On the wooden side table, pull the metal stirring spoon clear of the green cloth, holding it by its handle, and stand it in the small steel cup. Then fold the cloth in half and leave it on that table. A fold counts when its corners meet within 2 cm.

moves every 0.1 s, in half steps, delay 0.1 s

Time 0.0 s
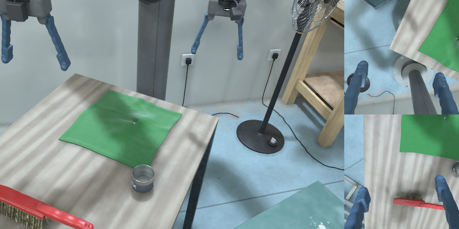C540 R429605414500600500600500490124e493566460 L545615461500600500400500510124e607557516

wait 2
R494496496499498503500
R484492494498496510500
R471486490497492517500
R459478484498486523500e485532496
R449470478497482530500e478540495
R442462472498476537500e471550496
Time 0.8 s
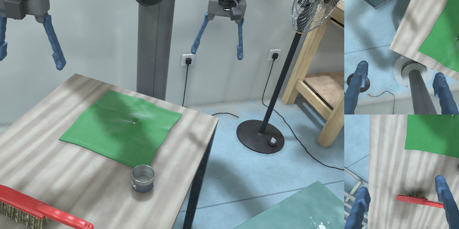C540 R424602412491600498600508495124e491570460 L545615461500600500400500510124e607557516

R439452465498472546500e468560498
R439444461499464554500e465568501
R445438455503460561500e460576504
R456434450508454567500e455584508
R471432445512450572500e451590513
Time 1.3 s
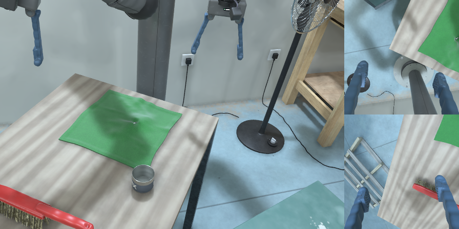C540 R413593405461592493591540515124e484582460 L545615461500600500400500510124e607557516

R490436438519444575500e446594517
R513444434525442579500e441596524
R537458429532438585500e437598530
R561476428537436586500e435600536
R583500429544436587500e431598542
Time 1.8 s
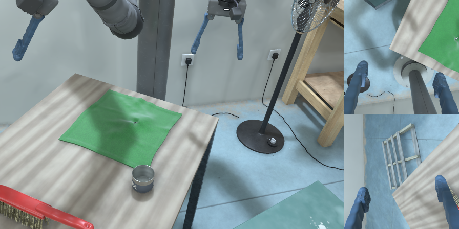C540 R413581393425563482548572551124e473600464 L545615461500600500400500510124e607557516

R600526432549436587500e429594545
R615554438552436586500e429588550
R623580447556438584500e429582552
R628602461557442581500e430576554
R625622473556444580500e433568554
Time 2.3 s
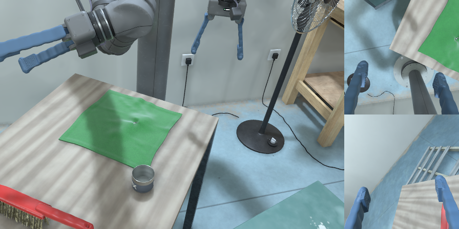C540 R431586382411527463487562578124e463614471 L545615461500600500400500510124e607557516

R617636486553448574500e435560554
R606646500551452569500e437552553
R594648510548458563500e441544548
R580644519545462556500e447538546
R565634524540468550500e453532540
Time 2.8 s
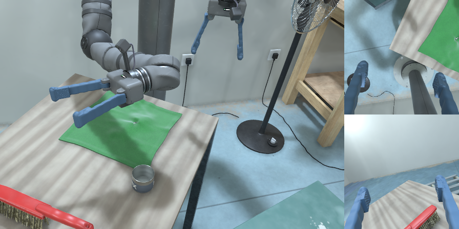C540 R455613379422499437437509577124e449626482 L545615461500600500400500510124e607557516

R551618527533472542500e459526535
R537598526527478533500e465520528
R527576523521484525500e473514522
R517550516514490515500
R509528509509494509500
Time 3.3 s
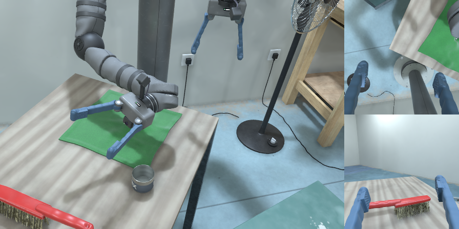C540 R464634384434494425428477565124e443630487 L545615461500600500400500510124e607557516

hold
hold
R500500500
hold
hold
hold
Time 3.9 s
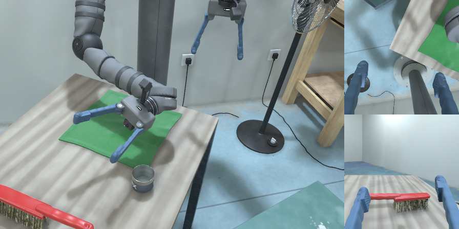C540 R464636385436495423427473563124e442631488 L545615461500600500400500510124e607557516

R503496496501498502500
R509492491502494508500
R518484482505488515500
R527476474507482523500
R539470466508476531500
R549464459510472540500
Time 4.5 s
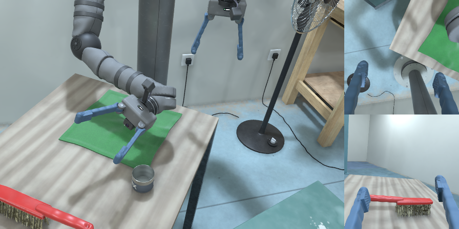C540 R468633382443491418426464556124e440630487 L545615461500600500400500510124e607557516

R563462456512466548500
R576460455513460556500
R588462457512454563500e459482484
R598466459513450569500e454478482
R607470464510448575500e449476482
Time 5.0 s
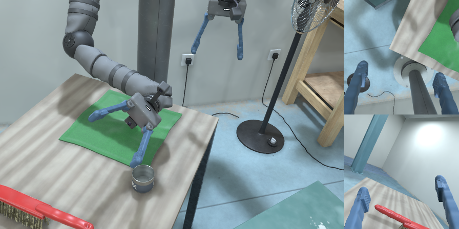C540 R482626373471482406433434534124e434626483 L545615461500600500400500510124e607557516

R610470471507446579500e444470480
R608472479502444579500e439466480
R600474487500442578500e431464482
R592478498495440578500e428460484
R585486506494440576500e428458484
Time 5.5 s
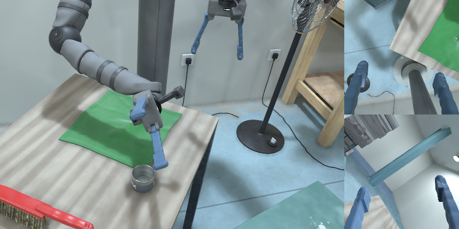C540 R502620369516479403468407515124e424620479 L545615461500600500400500510124e607557516

R577498512493440577500e430456485
R564512513494442576500e438456486
R550526516494444574500e442456486
R535536521494444571500e446456488
R524542526495444567500e450456489
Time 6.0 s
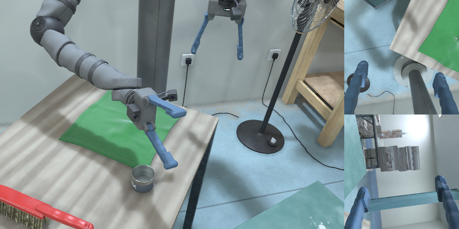C540 R514622371553491416507401515124e415614477 L545615461500600500400500510124e607557516

R511544532493444563500e453458489
R501542539493444559500e455458490
R491540546493444554500e459458493
R483534553493446550500
R478528555490446545500
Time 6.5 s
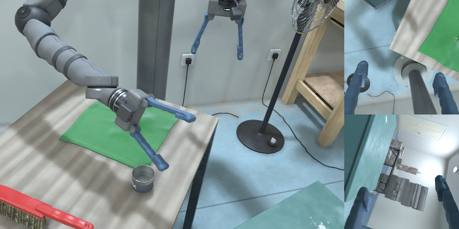C540 R515630378579515440538412528124e406607475 L545615461500600500400500510124e607557516

R472524558490448540500
R467520556491452536500e470468497
R464516555492454530500e471466496
R463510551492458526500
R464508549493462521500
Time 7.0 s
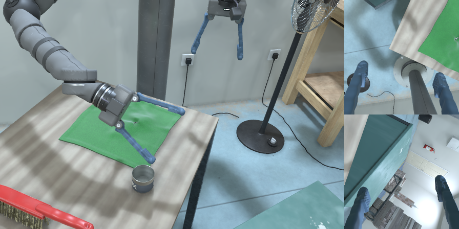C540 R510634389588532466546425548124e400600474 L545615461500600500400500510124e607557516

R465506543493466519500
R469504537494472514500
R476502529494476512500
R482502522495482509500
R487502515
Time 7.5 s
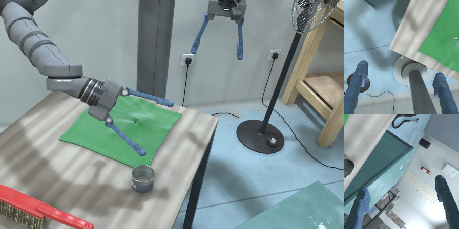C540 R503635397589541483543433561124e396596474 L545615461500600500400500510124e607557516

hold
hold
hold
hold
R504506513494496510496 L504506509499508503492
R508514530487490519488 L511514519495516504477
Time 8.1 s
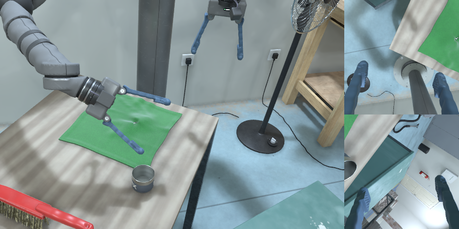C540 R502635398589542484542434562124e395595474 L545615461500600500400500510124e607557516

R514526553476482534500 L521524534493528508500
R518536574468474544479 L529534546489536510467
R518544589462466554500 L535540554488544512500
R521546599460460559470 L538544560486550511482
R520548601462456563500 L539546563486552511500
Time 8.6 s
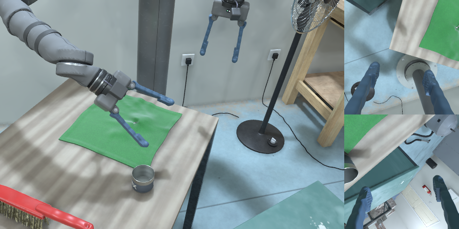C540 R505640408580558487546454576106e393590474 L548619467495600495404496527084e615565523

R521548603464452564491 L539546563483552510482e561590595
R521548603468448562500 L540546565483552510500
R522548601472444562490 L539546563480552510484
R520548601477442562500 L538546561479550508500
R520548601480440561491 L537542558481546507492
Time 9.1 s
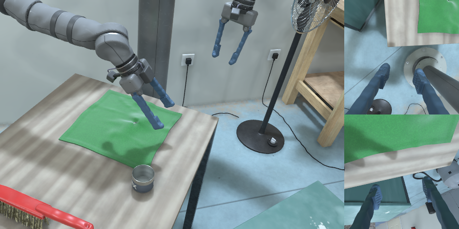C540 R509650428555583491528492596075e398587469 L556628479484598487419495559038e627582541

R521546603485436561500 L530534548485538505500
R521546603488436559492 L522526536488528503500
R519544600494436556500 L515516522492518502500
R518540593498440552497
R514532575501450544500
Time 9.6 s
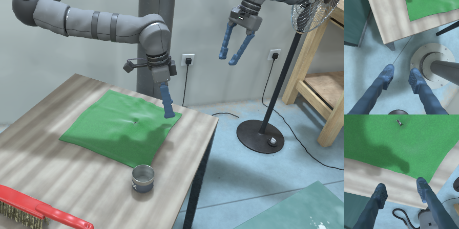C540 R513660449518598497483506598055e420590458 L561634488477596482437500577030e633591559

R510524557503462534500
R506514535503476521500
hold
hold
hold
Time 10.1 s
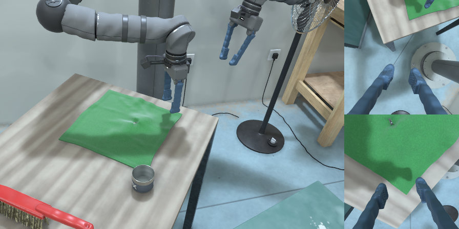C540 R514663458501600500462501593055e431590456 L562635489477596482438500578030e633591559

hold
R501518502
R501536502
R499558503
R499568503
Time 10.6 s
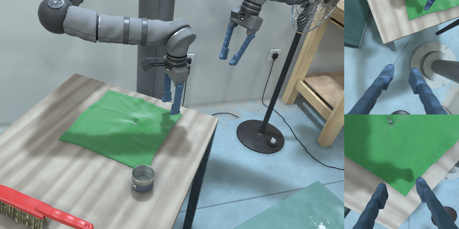C540 R514666459500600500462500593055e431591456 L562635488477596482437500578030e633591559

R499566503
R500554500
R500534500
R500518500
hold
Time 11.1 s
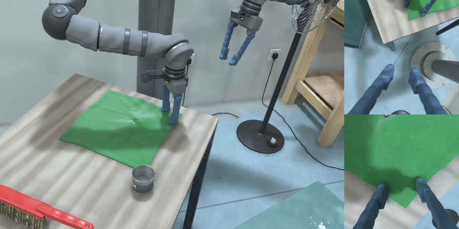C540 R514676459500600500462500592055e432597459 L561635489477596482437500578030e633591559

hold
hold
hold
hold
hold
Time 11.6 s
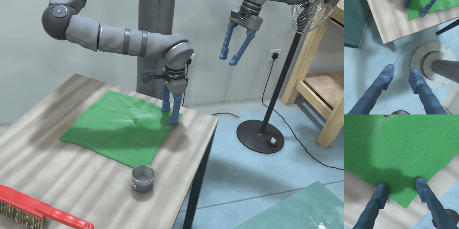C540 R514676459500600500462500592055e432598459 L561635489477596482437500578030e633591559

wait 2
R498506501500500500490
R497506499500500500490
R497506499500500500490
R496506500500500500490
R496506500500500500490
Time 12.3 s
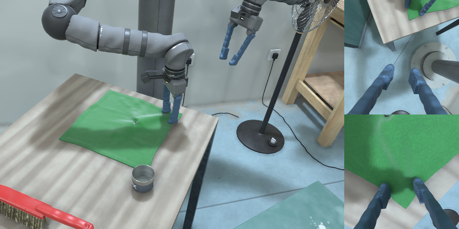C540 R514677459500600500462500592040e432598459 L561635489477596482437500578030e633591559

R496506500500500500490
R495506498501500502490
R495504498501500502490
R495504498500500500490
R497504499500500500491
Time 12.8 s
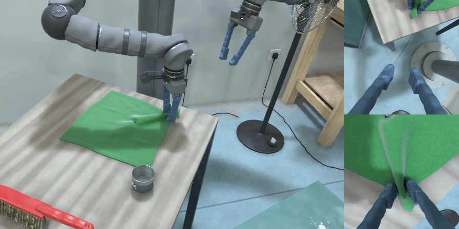C540 R514677459500600500462500592016e431597459 L561635488477596482437500578030e633591559

R498504501500500500492
hold
R498502501500500500495
R498498501
R492478497
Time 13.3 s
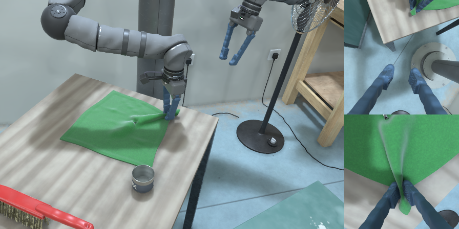C540 R513677458500600500462500592004e431598459 L561635488477596482437500578030e633591559

R487456495
R483438493
R481434493
R487450495
hold
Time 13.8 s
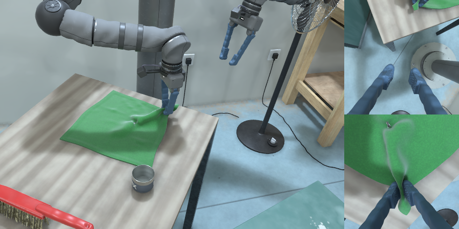C540 R511668458501600500462500592004e427592457 L561635488477596482437500578030e633591559

hold
hold
hold
hold
hold
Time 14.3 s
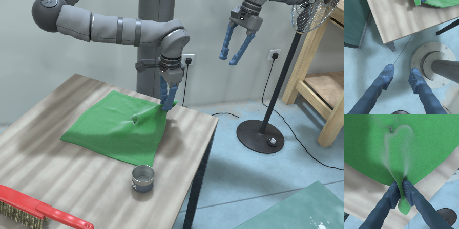C540 R510666457500600500462500592004e427591457 L561635488477596482437500578030e633591559

hold
hold
hold
R486484498501500497500
R469468495504500494500 L497502499
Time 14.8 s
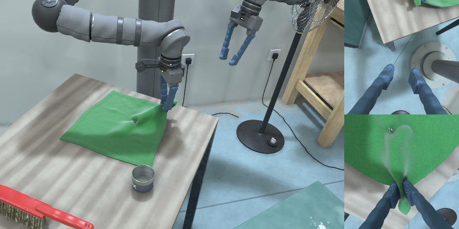C540 R510666457500600500462500592004e427591457 L561635488477596482437500578030e633591559

R447448492507500488500 L480508492499500503500
R434440487510500484500 L460518482495500504500
R425440478515500480500 L429532468493500508500e458550467
R419448470517500476500 L403544456492500511500e440568458
R416462460521500470500 L383554445489500514500
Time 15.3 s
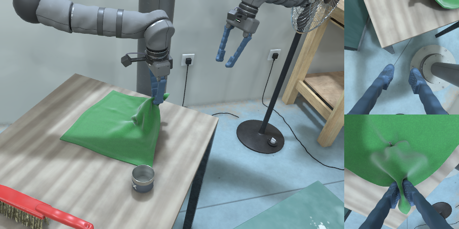C540 R500657455509599506462498592004e408584461 L555638485475595480438500578030e628597555

R415476452523500465500 L370558438487500515500
R417490447522496463500 L365560436487500515500
R420500445521494461500 L362560435485500516500
R425512445517490461500 L361560434485500516500e393578467
R427522449514488460500 L362560435485498516500e389576473
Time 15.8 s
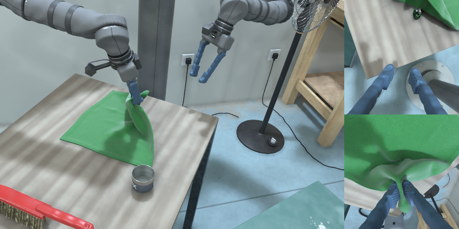C540 R484653446531593521459493591004e390579471 L531649473466590473438499578030e610611545

R430532452512484461500 L368558437485498516500e390568480
R433536457510484462500 L377554442487498515500e398558482
R442536462506484466500 L398544454488500512500
R452532470503488470500 L423534464491500509500
R468522480501492479500 L452520479
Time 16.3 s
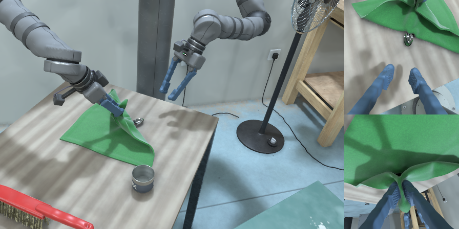C540 R472658438549581532450496586004e386581475 L509659463458585467437499578030e594621541

hold
L491504495
hold
L500502500498500501500
L500500500
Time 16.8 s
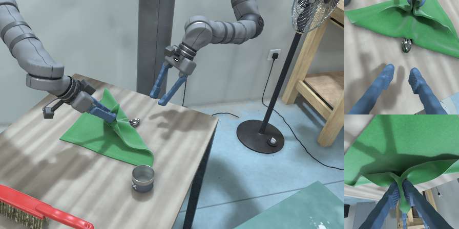C540 R468661435555576534447500585004e386583476 L503661460456583465437500578030e589623540

hold
R500500500500498500500
hold
hold
hold
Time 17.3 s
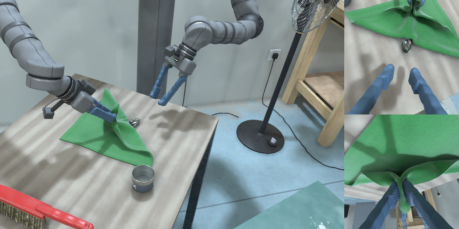C540 R468661435554577535446500584004e386583476 L503661460456583465438500578030e589623541

hold
hold
hold
hold
hold
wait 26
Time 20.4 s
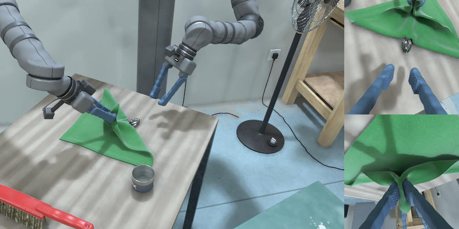C540 R468661435554576535446500584004e386583476 L503661460456583465438500578030e589623541

hold
hold
hold
hold
hold
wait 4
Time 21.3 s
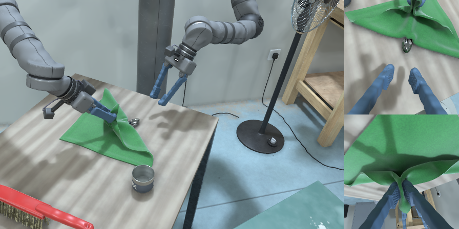C540 R468661435554576535446500584004e386583476 L503661460456583465438500578030e589623541

hold
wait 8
L480508492502498504500
L456514483503496507495
L429522472505492511500
L412528465506492513493
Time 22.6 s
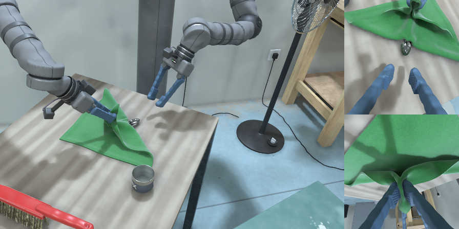C540 R468661435554577535446500584004e386583476 L499662458455582465437498577030e588623540

L407532463506490513500
L407536463503490512500
L426540471503492510500
L450544480
L473546486
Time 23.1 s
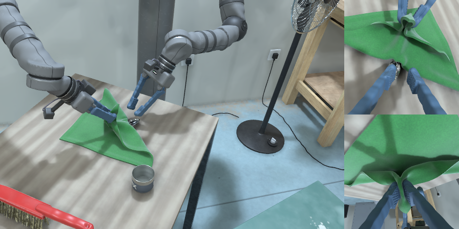C540 R468661435554577535446500584004e386583476 L483669452450580466433490574023e573625535

L485542492
L493530495
hold
hold
hold
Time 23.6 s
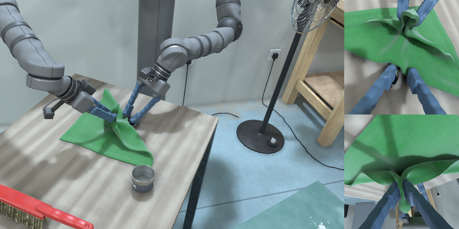C540 R468661435554577535446500584004e386583476 L480674450450579465432490573022e568626535

hold
hold
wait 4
R484506490 L499512503
R468512480 L499514503
R452518470
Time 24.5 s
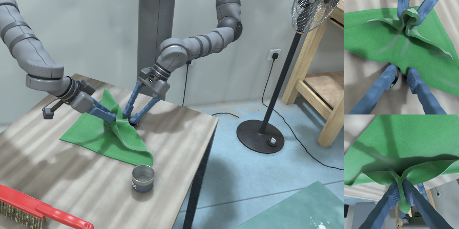C540 R467661435554577535446500584004e386583476 L480674450450579464432490573022e568626535

R443522465
R442520463
R445516464 L501514502503500501500
R449510467
R451504468
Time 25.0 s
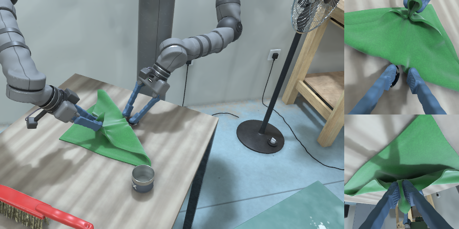C540 R458665428555576535446500584004e388585475 L480674450450579464432490573022e568626536

R452502470
R454500469
R454498469
R457498472
R474498484
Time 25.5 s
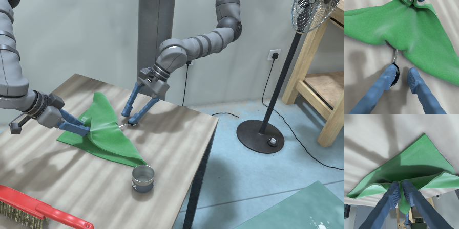C540 R449665423555576535446500584004e389585474 L480674449449578464433490573022e568626535

hold
hold
hold
hold
hold
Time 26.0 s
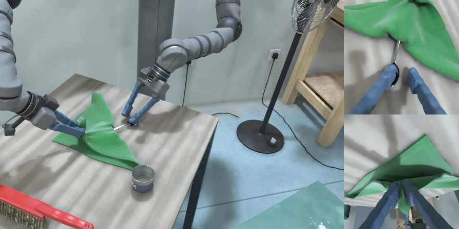C540 R447665421554576535446500584004e390585473 L480674450449578464433490573022e568626536

hold
hold
L504500505
L504484503
L501468497504500494500
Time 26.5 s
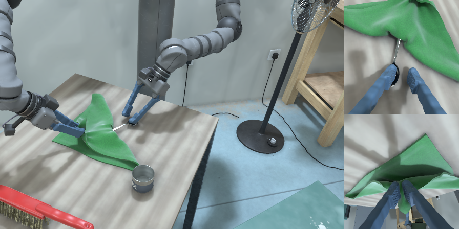C540 R447665421554576535446500584004e390585474 L480674450450579465433490573023e568626535

L493454486504504489503
L483458470506508480500
L477472458508510470500
L476484456509512467500
L478490459509510467500
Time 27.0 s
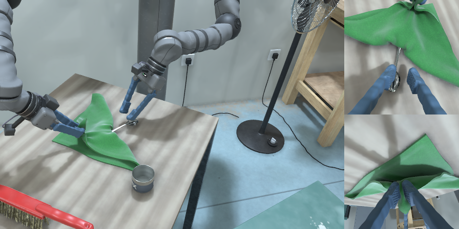C540 R447665421554577535446500584004e390585474 L477668445459586470435495576025e561618525

L487494473507508477500
hold
hold
L499500498499500498500
L499500498
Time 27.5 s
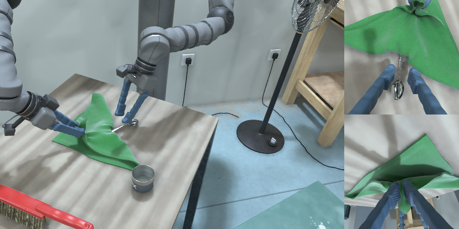C540 R447665421554576535446500584004e390585474 L476667441467591474437499578026e554612519

hold
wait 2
Le505494496
Le516480483
Le527464474
Le533452466
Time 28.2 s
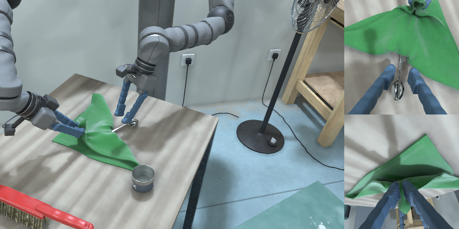C540 R447665421554576535446500584004e390585474 L476667441467591473437500578026e556609518

L500502500500500500495e529446464
L495512494500502500500e512454470
L490524489500502500492e490470480
L489536486501504502500
L489542487
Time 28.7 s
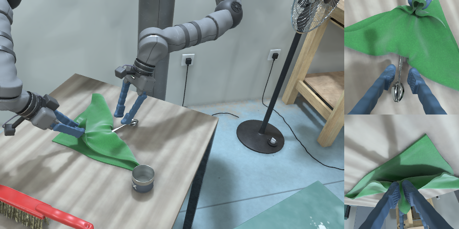C540 R447665421554577535446500584004e390585474 L475669440467591473438501578018e557602513

L494544492
L494538496
hold
L500514500
hold
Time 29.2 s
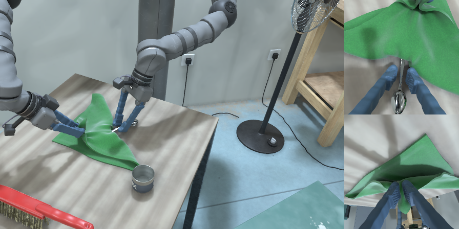C540 R447665421554576535446500584004e390585474 L473676439466590474439500579018e554604514

L500502500500500500483
hold
hold
hold
hold
hold
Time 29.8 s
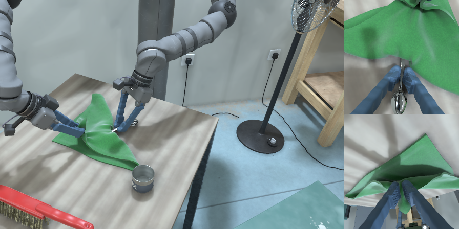C540 R447665421554576535446500584004e390585474 L473677439466590474439500579005e554604514

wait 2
L504482503
L509466505
L516454510
L524454517
L531464523
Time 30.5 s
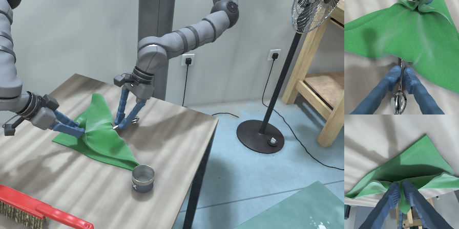C540 R447665421554576535446500584004e390585474 L474673439466590474439500579005e557603513

L537476526
L541488529
L542494531
L543496530
L544498532
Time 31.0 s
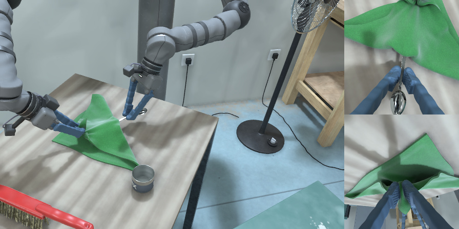C540 R447665421555576535446500584004e390586473 L481668445466590474439500579005e569604515

L546498531
L549498532
L551498533
L551498533
L549500532
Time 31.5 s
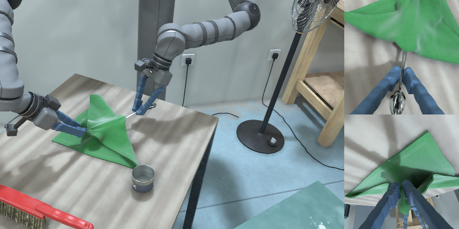C540 R448665422555576535446500584004e390586473 L489667451465590473439500579005e579605518

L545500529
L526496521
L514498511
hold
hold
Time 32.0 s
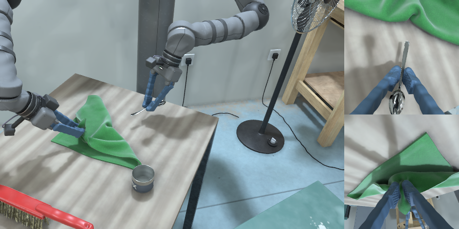C540 R447665421554577535446500584004e390585474 L495667455466590474439500579005e585605521

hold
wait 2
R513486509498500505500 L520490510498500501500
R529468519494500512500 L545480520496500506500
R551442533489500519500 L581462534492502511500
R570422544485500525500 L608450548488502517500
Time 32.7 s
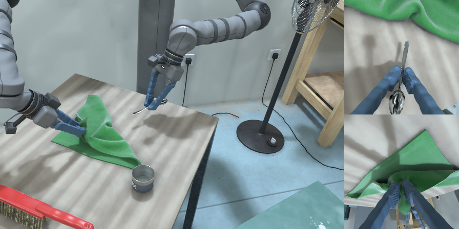C540 R448664422553578534446500584004e389584474 L498665456466590473439500579005e588605522

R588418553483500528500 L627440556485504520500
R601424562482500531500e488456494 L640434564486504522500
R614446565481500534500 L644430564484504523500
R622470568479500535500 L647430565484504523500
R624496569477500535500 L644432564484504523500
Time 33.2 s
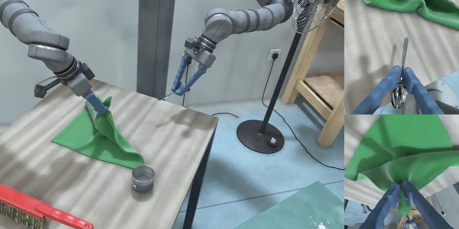C540 R464650432536590524446499584004e384575475 L521654467455582466440500580004e615604542

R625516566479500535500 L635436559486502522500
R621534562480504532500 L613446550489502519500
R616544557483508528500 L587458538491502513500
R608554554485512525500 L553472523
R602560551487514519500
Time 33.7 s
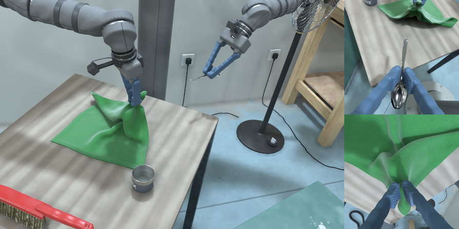C540 R490654446514599510448499585004e403583463 L547642478444572459441500581004e636594572

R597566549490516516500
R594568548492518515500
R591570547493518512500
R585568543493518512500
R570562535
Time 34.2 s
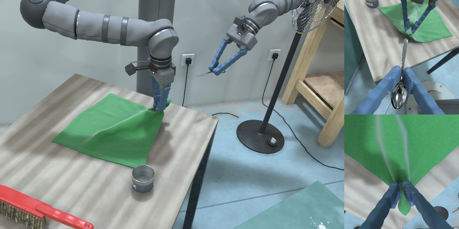C540 R508667455503600503457499590004e426593458 L549641479443571459442500581004e636593573

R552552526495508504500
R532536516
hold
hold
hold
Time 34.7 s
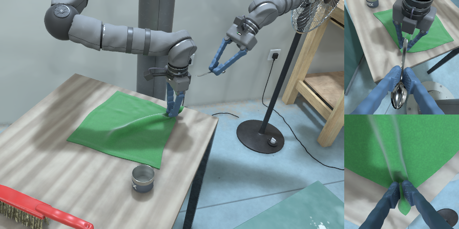C540 R517675460500600500461500592004e434598459 L549641479443571459442500581004e636593573

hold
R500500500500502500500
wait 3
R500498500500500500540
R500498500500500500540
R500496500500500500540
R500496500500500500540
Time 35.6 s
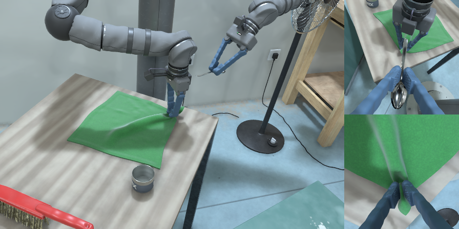C540 R517675460500600500462500593014e434597459 L549641479443571459442500581004e636593573

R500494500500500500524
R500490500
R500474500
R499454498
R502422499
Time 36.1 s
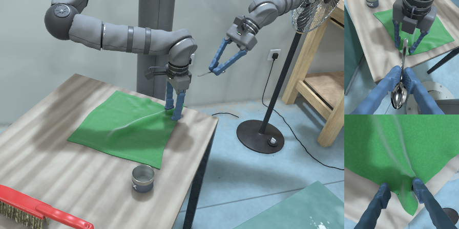C540 R517673460500600500462500592044e434597458 L549641479443571459442500581004e636593573

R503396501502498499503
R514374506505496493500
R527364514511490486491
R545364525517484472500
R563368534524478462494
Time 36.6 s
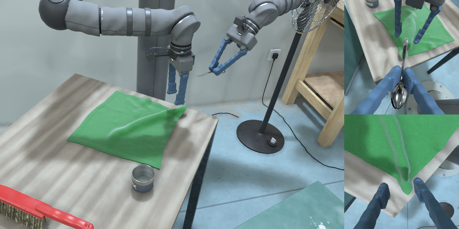C540 R519651461505600503460500591040e432584453 L549641479443571459442500581004e636593573

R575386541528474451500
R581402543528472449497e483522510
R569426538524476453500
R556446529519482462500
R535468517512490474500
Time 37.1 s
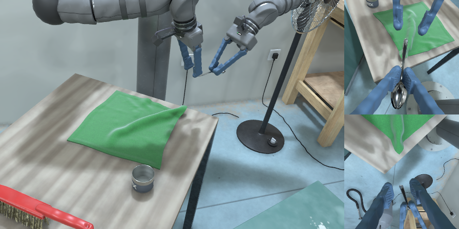C540 R532631468531592522445499583032e429586454 L549641479443571459442500581004e636593573

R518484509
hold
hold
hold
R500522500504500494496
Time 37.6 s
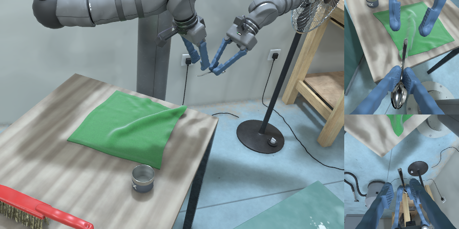C540 R536628470538588527442501582032e429587455 L549641479443571459442500581004e636593573

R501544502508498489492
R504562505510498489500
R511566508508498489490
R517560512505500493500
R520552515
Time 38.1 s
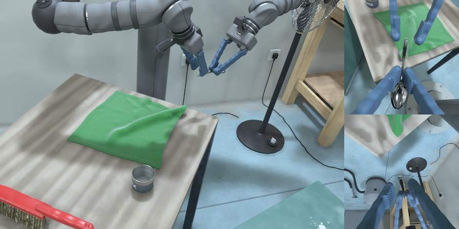C540 R536637471543585531441500581022e426595459 L549641479443571459442500581004e636593573

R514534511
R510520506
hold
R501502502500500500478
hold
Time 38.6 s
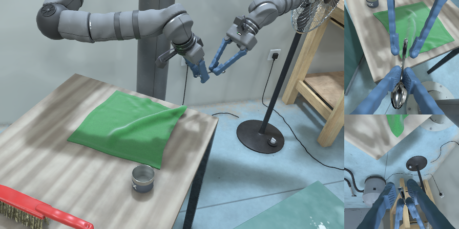C540 R539643472544584532441500581022e428598460 L549641479443571459442500581004e636593573

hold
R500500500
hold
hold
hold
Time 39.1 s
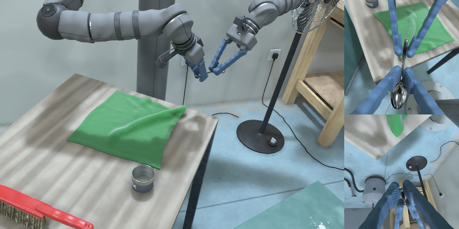C540 R539642473544584532441500581006e428598460 L549641479443571459442500581004e636593573

hold
L502500499500500500540
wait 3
L500500500
hold
hold
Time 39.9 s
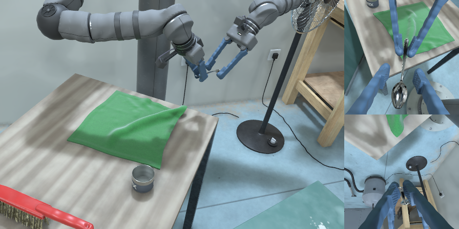C540 R539643473544584532441500581006e428598460 L549641479443571459442500581046e636593573

hold
R489498492
R473494480
R445490460
R419486443
R404486424496498500500
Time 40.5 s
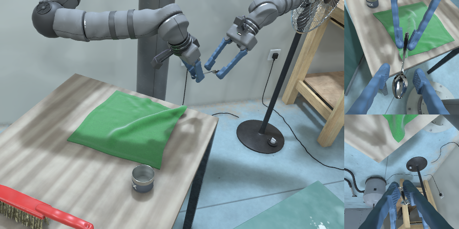C540 R534642469544584532441500581006e425597461 L549641479443571459442500581046e636593573

R398484409490494503500
R404486389481488507500 L494506496503500496500
R413488371472482511500 L482516491507502488500
R425492354460476515500 L469526482511504477500
R437496342453470518500 L457534476516506468500
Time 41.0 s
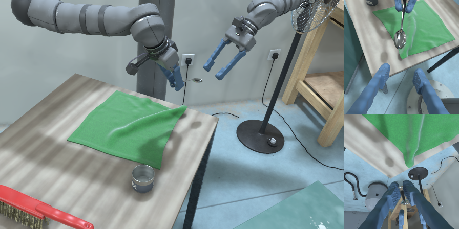C540 R516639449540588526436506577006e412590461 L547642479445573460442500581046e636594571

R444498334449466523500 L453538472519508462497
R450498331447462528500 L449540469522508458500
R451498328446462531500 L449542469522508458500
R451496328447460532500 L448542470522508458500
R450496327448460534500 L448542470522510458500
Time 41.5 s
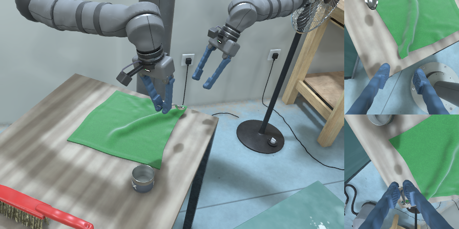C540 R506639418522597503418517555006e418584457 L538650473463589474447502585043e627593548

R450496327451460537500 L448540470524510457500
R452496330452460539500 L448540470525510459500
R453496338455462540500 L448538470525510459500
R460494357460466537500 L451536472522510463500
R467494385468472531500 L457530476519508466497
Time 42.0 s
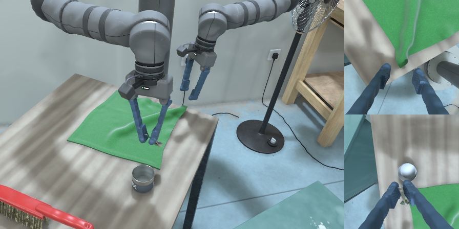C540 R496638383501597474403507525006e432582452 L527659466489599493454501589043e602586519

R479494419477480522500 L469522482515506475500
R488498452 L481512489508504485500
hold
hold
hold
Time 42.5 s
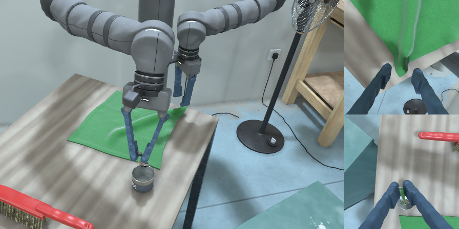C540 R493637372494593465401500516006e436581452 L523662464500600500456500590040e591584512

hold
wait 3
R501516502 L488514494
R501534502 L475528490
R501552502 L462544485
R500560500 L458552482
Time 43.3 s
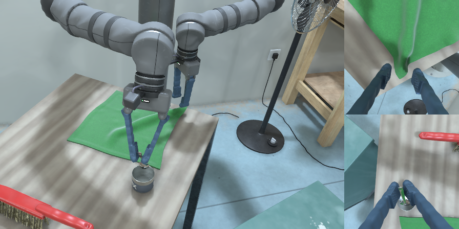C540 R494639372494593465401500516006e436582452 L522663464500600500457500590040e589585512

R499560498504500498500 L464556486500500500500
R500556496508500498500 L475556490
R498550492514500498500 L487552495
R500544491518500496500 L494546496
R497538490519500498500 L497532499
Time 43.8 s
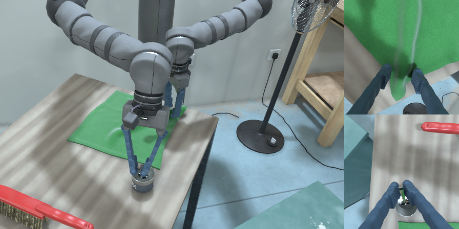C540 R493651371495595469401500516006e441586453 L516674461500600501456500590040e580592511

R498534492518500496500 L499518498498500501511
R500524496513500498500 L500508500
R499514498508500498519 L501508502500500500522
hold
R499500498 L504510503500500500523
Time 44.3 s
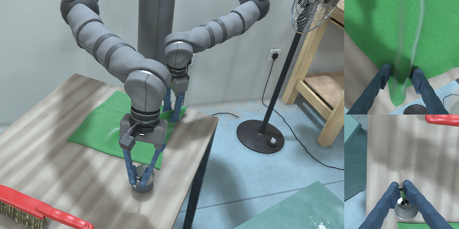C540 R493656370497598479401500516006e448585452 L515676461500600500457500590050e579593512

L504510505
hold
L504512505
hold
hold
R502478504
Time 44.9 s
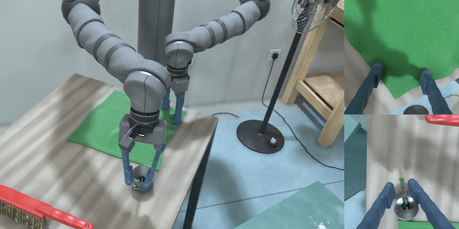C540 R493656370497598479401500516025e448585452 L516676461499600499457500590072e580593512

R502454508500500500504 L504508505
R505426520 L504490505
R509418533 L506470504502496499490
R523442562 L513450505502478499490
R534478593502502499503 L520436504500456500490
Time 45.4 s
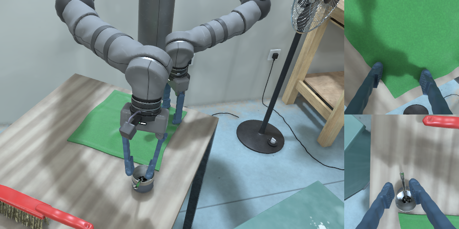C540 R494646373497598479401500516029e442582451 L516675461500600500456500590073e581591511

R544522614508506498500 L528442507500434500500
R546556622513512496505 L533456509502420499478
R543582617523522493500 L536470509502416499500
R538598606531530492500 L535478508502418499477
R528592586532530493500 L529484508502432499500
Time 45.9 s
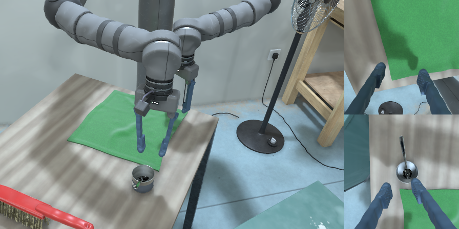C540 R501650392498599483402501521037e436588454 L521666462500600499425500566063e587585511

R521574563528524493500 L523490507500448500500
R512544539518516496500 L513494505500468500500
R507524519510508497503
R503508507
hold
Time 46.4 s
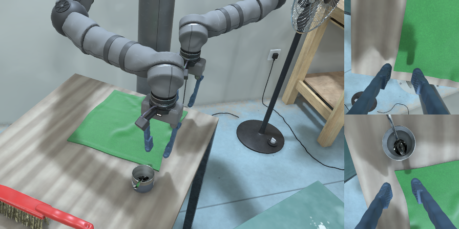C540 R505663404500600500407500536037e440593456 L525663464500600500407500536040e592582512

hold
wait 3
R501518497 L504518500
R500536496 L508536503
R501558493 L511556504
R501566493 L511566504
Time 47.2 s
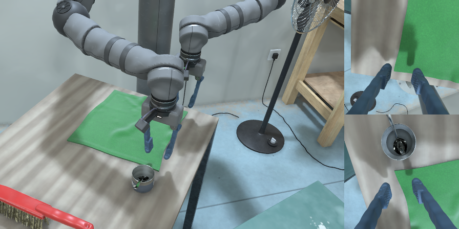C540 R505666404500600500407500536040e441595457 L526666464500600500407500536040e592584512

R502564495 L508562503
R501554497 L505554502
R501538497 L503538501
R502524499500500500486 L501524502500500500487
R499512498
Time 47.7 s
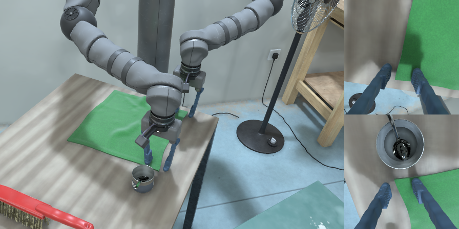C540 R505677403500600500407500536041e445598458 L527677464500600500407500536040e590590514

R499510498500500500472 L501510502500500500474
R498508496 L502508504
R498508496499500498460 L504508503499500498469
R499506498 L504504503
R499504498 L504504505
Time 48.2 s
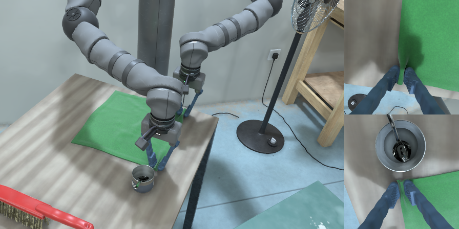C540 R505677402499600500407499536003e445598458 L527677465500600500407500536007e590590514

hold
hold
R497506499
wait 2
R497502499 L501500502
R495482503 L498480501
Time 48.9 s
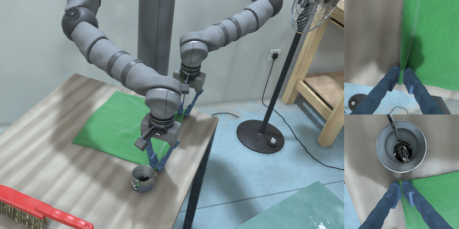C540 R505677402501600500407500536003e445599458 L527677465500600499407500536006e591590515

R494458505 L494458501
R490440507 L491440500
R493434508 L488434499
R495452507 L493452499
R497472504
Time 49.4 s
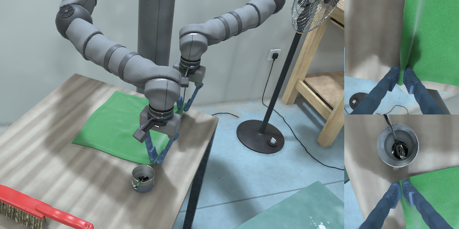C540 R504670403500600499407501536003e441596457 L526670465500600499407500536006e592586513

L498488501
hold
hold
hold
hold
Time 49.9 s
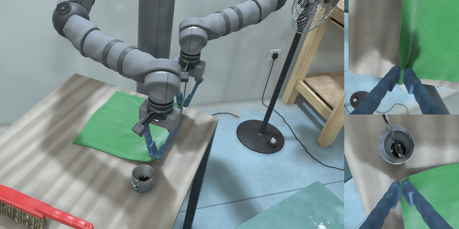C540 R504667403500600500407500536003e440595457 L525666465500600500407500536006e592584512

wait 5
R495478503 L495478503
R487452506 L487454504
R472422511 L471422509
R455408517 L455408517
R427420528 L427420528
R401446539 L404446540
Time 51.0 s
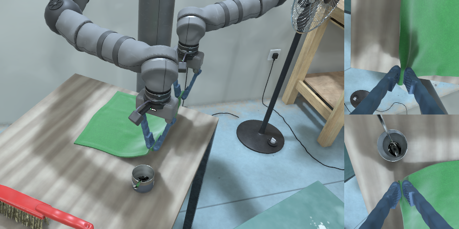C540 R500656405500600499407501536003e430590456 L521655466500600499407500536006e591575509

R383478547 L387478548
R378502550 L380502551503500501500
R384526549 L386528548
R395548544 L396548543
R413556535 L415554535e428544497
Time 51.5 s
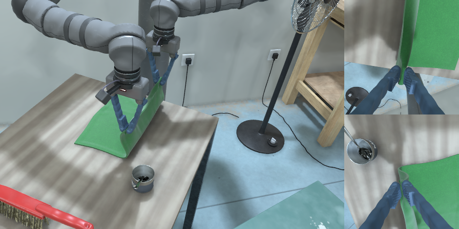C540 R478653413500600499407501536003e408588463 L500653475500600500407500536006e575575504

R433550528 L433550528e443542501
R457532516 L459532515e466530503
R478518510 L478518509
hold
hold
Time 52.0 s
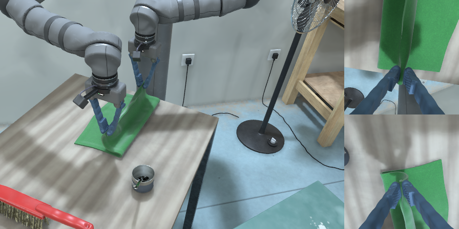C540 R468660418500600500407500536003e400589467 L489660479500600500407500536006e567580504

hold
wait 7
R482508504 L483508506
R464518508 L464518513
R443530514 L442530523
R434538516 L433538526
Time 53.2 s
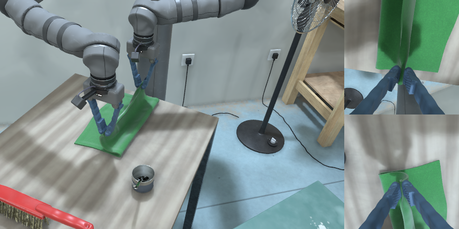C540 R466662418500600500407500536003e399589468 L487661480500600501407499536006e566581504

R435544518 L434544525
R443550516 L442548522498500501500
R455550513 L457550516
R469548508 L470546512
R482534504 L482534509
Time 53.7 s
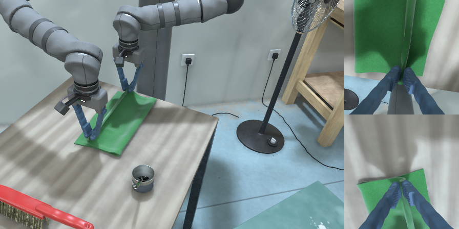C540 R454671421500600500407500536003e391589474 L475671484500600500407500536005e553588506

hold
hold
hold
hold
R500498500500500500527 L500498500500500500525
hold
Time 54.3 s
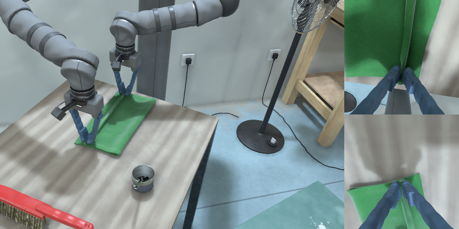C540 R452674422500600500407500536003e391589475 L473674485500600500407500536005e552589506

R500496500 L500496500
R500496500 L500494500
R500494500 L500492500
R500488500 L500488500
R500470500 L500472500
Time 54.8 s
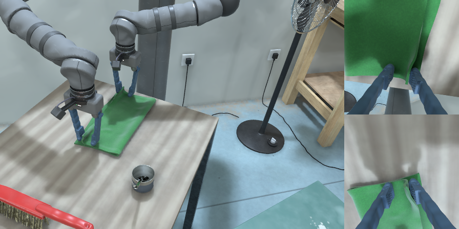C540 R452673422500600500407500536030e390589475 L473673485500600500407500536030e552589506

R500448500500500500503 L500448500500500500503
R500412504 L504412503
R499382512500500500511 L508384507502500499514
R499366525 L516366519
R498364537501500502506 L523366529502500499518e534408479
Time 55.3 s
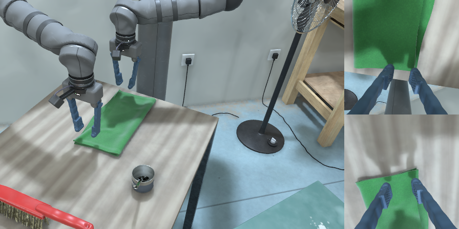C540 R452660422501600499407501536044e387581475 L474659485499600500407500536041e555578502

R499386540 L525386533e534422484
R499412536 L523412529e526440490
R498448523 L516448519
hold
R498490505
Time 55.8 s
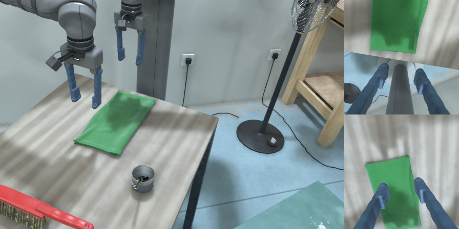C540 R452641428500600499407500536050e383574476 L477641490499600500407499536050e560567500

hold
L500498500
hold
hold
hold
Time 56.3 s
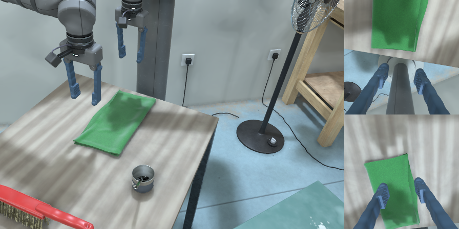C540 R452640429500600500407500536050e382573476 L478640491500600500407500536050e561566500

hold
hold
hold
hold
hold
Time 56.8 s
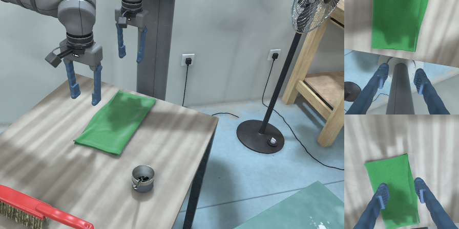C540 R452640429500600500407500536050e382573476 L478640491500600500407500536050e561566500

done
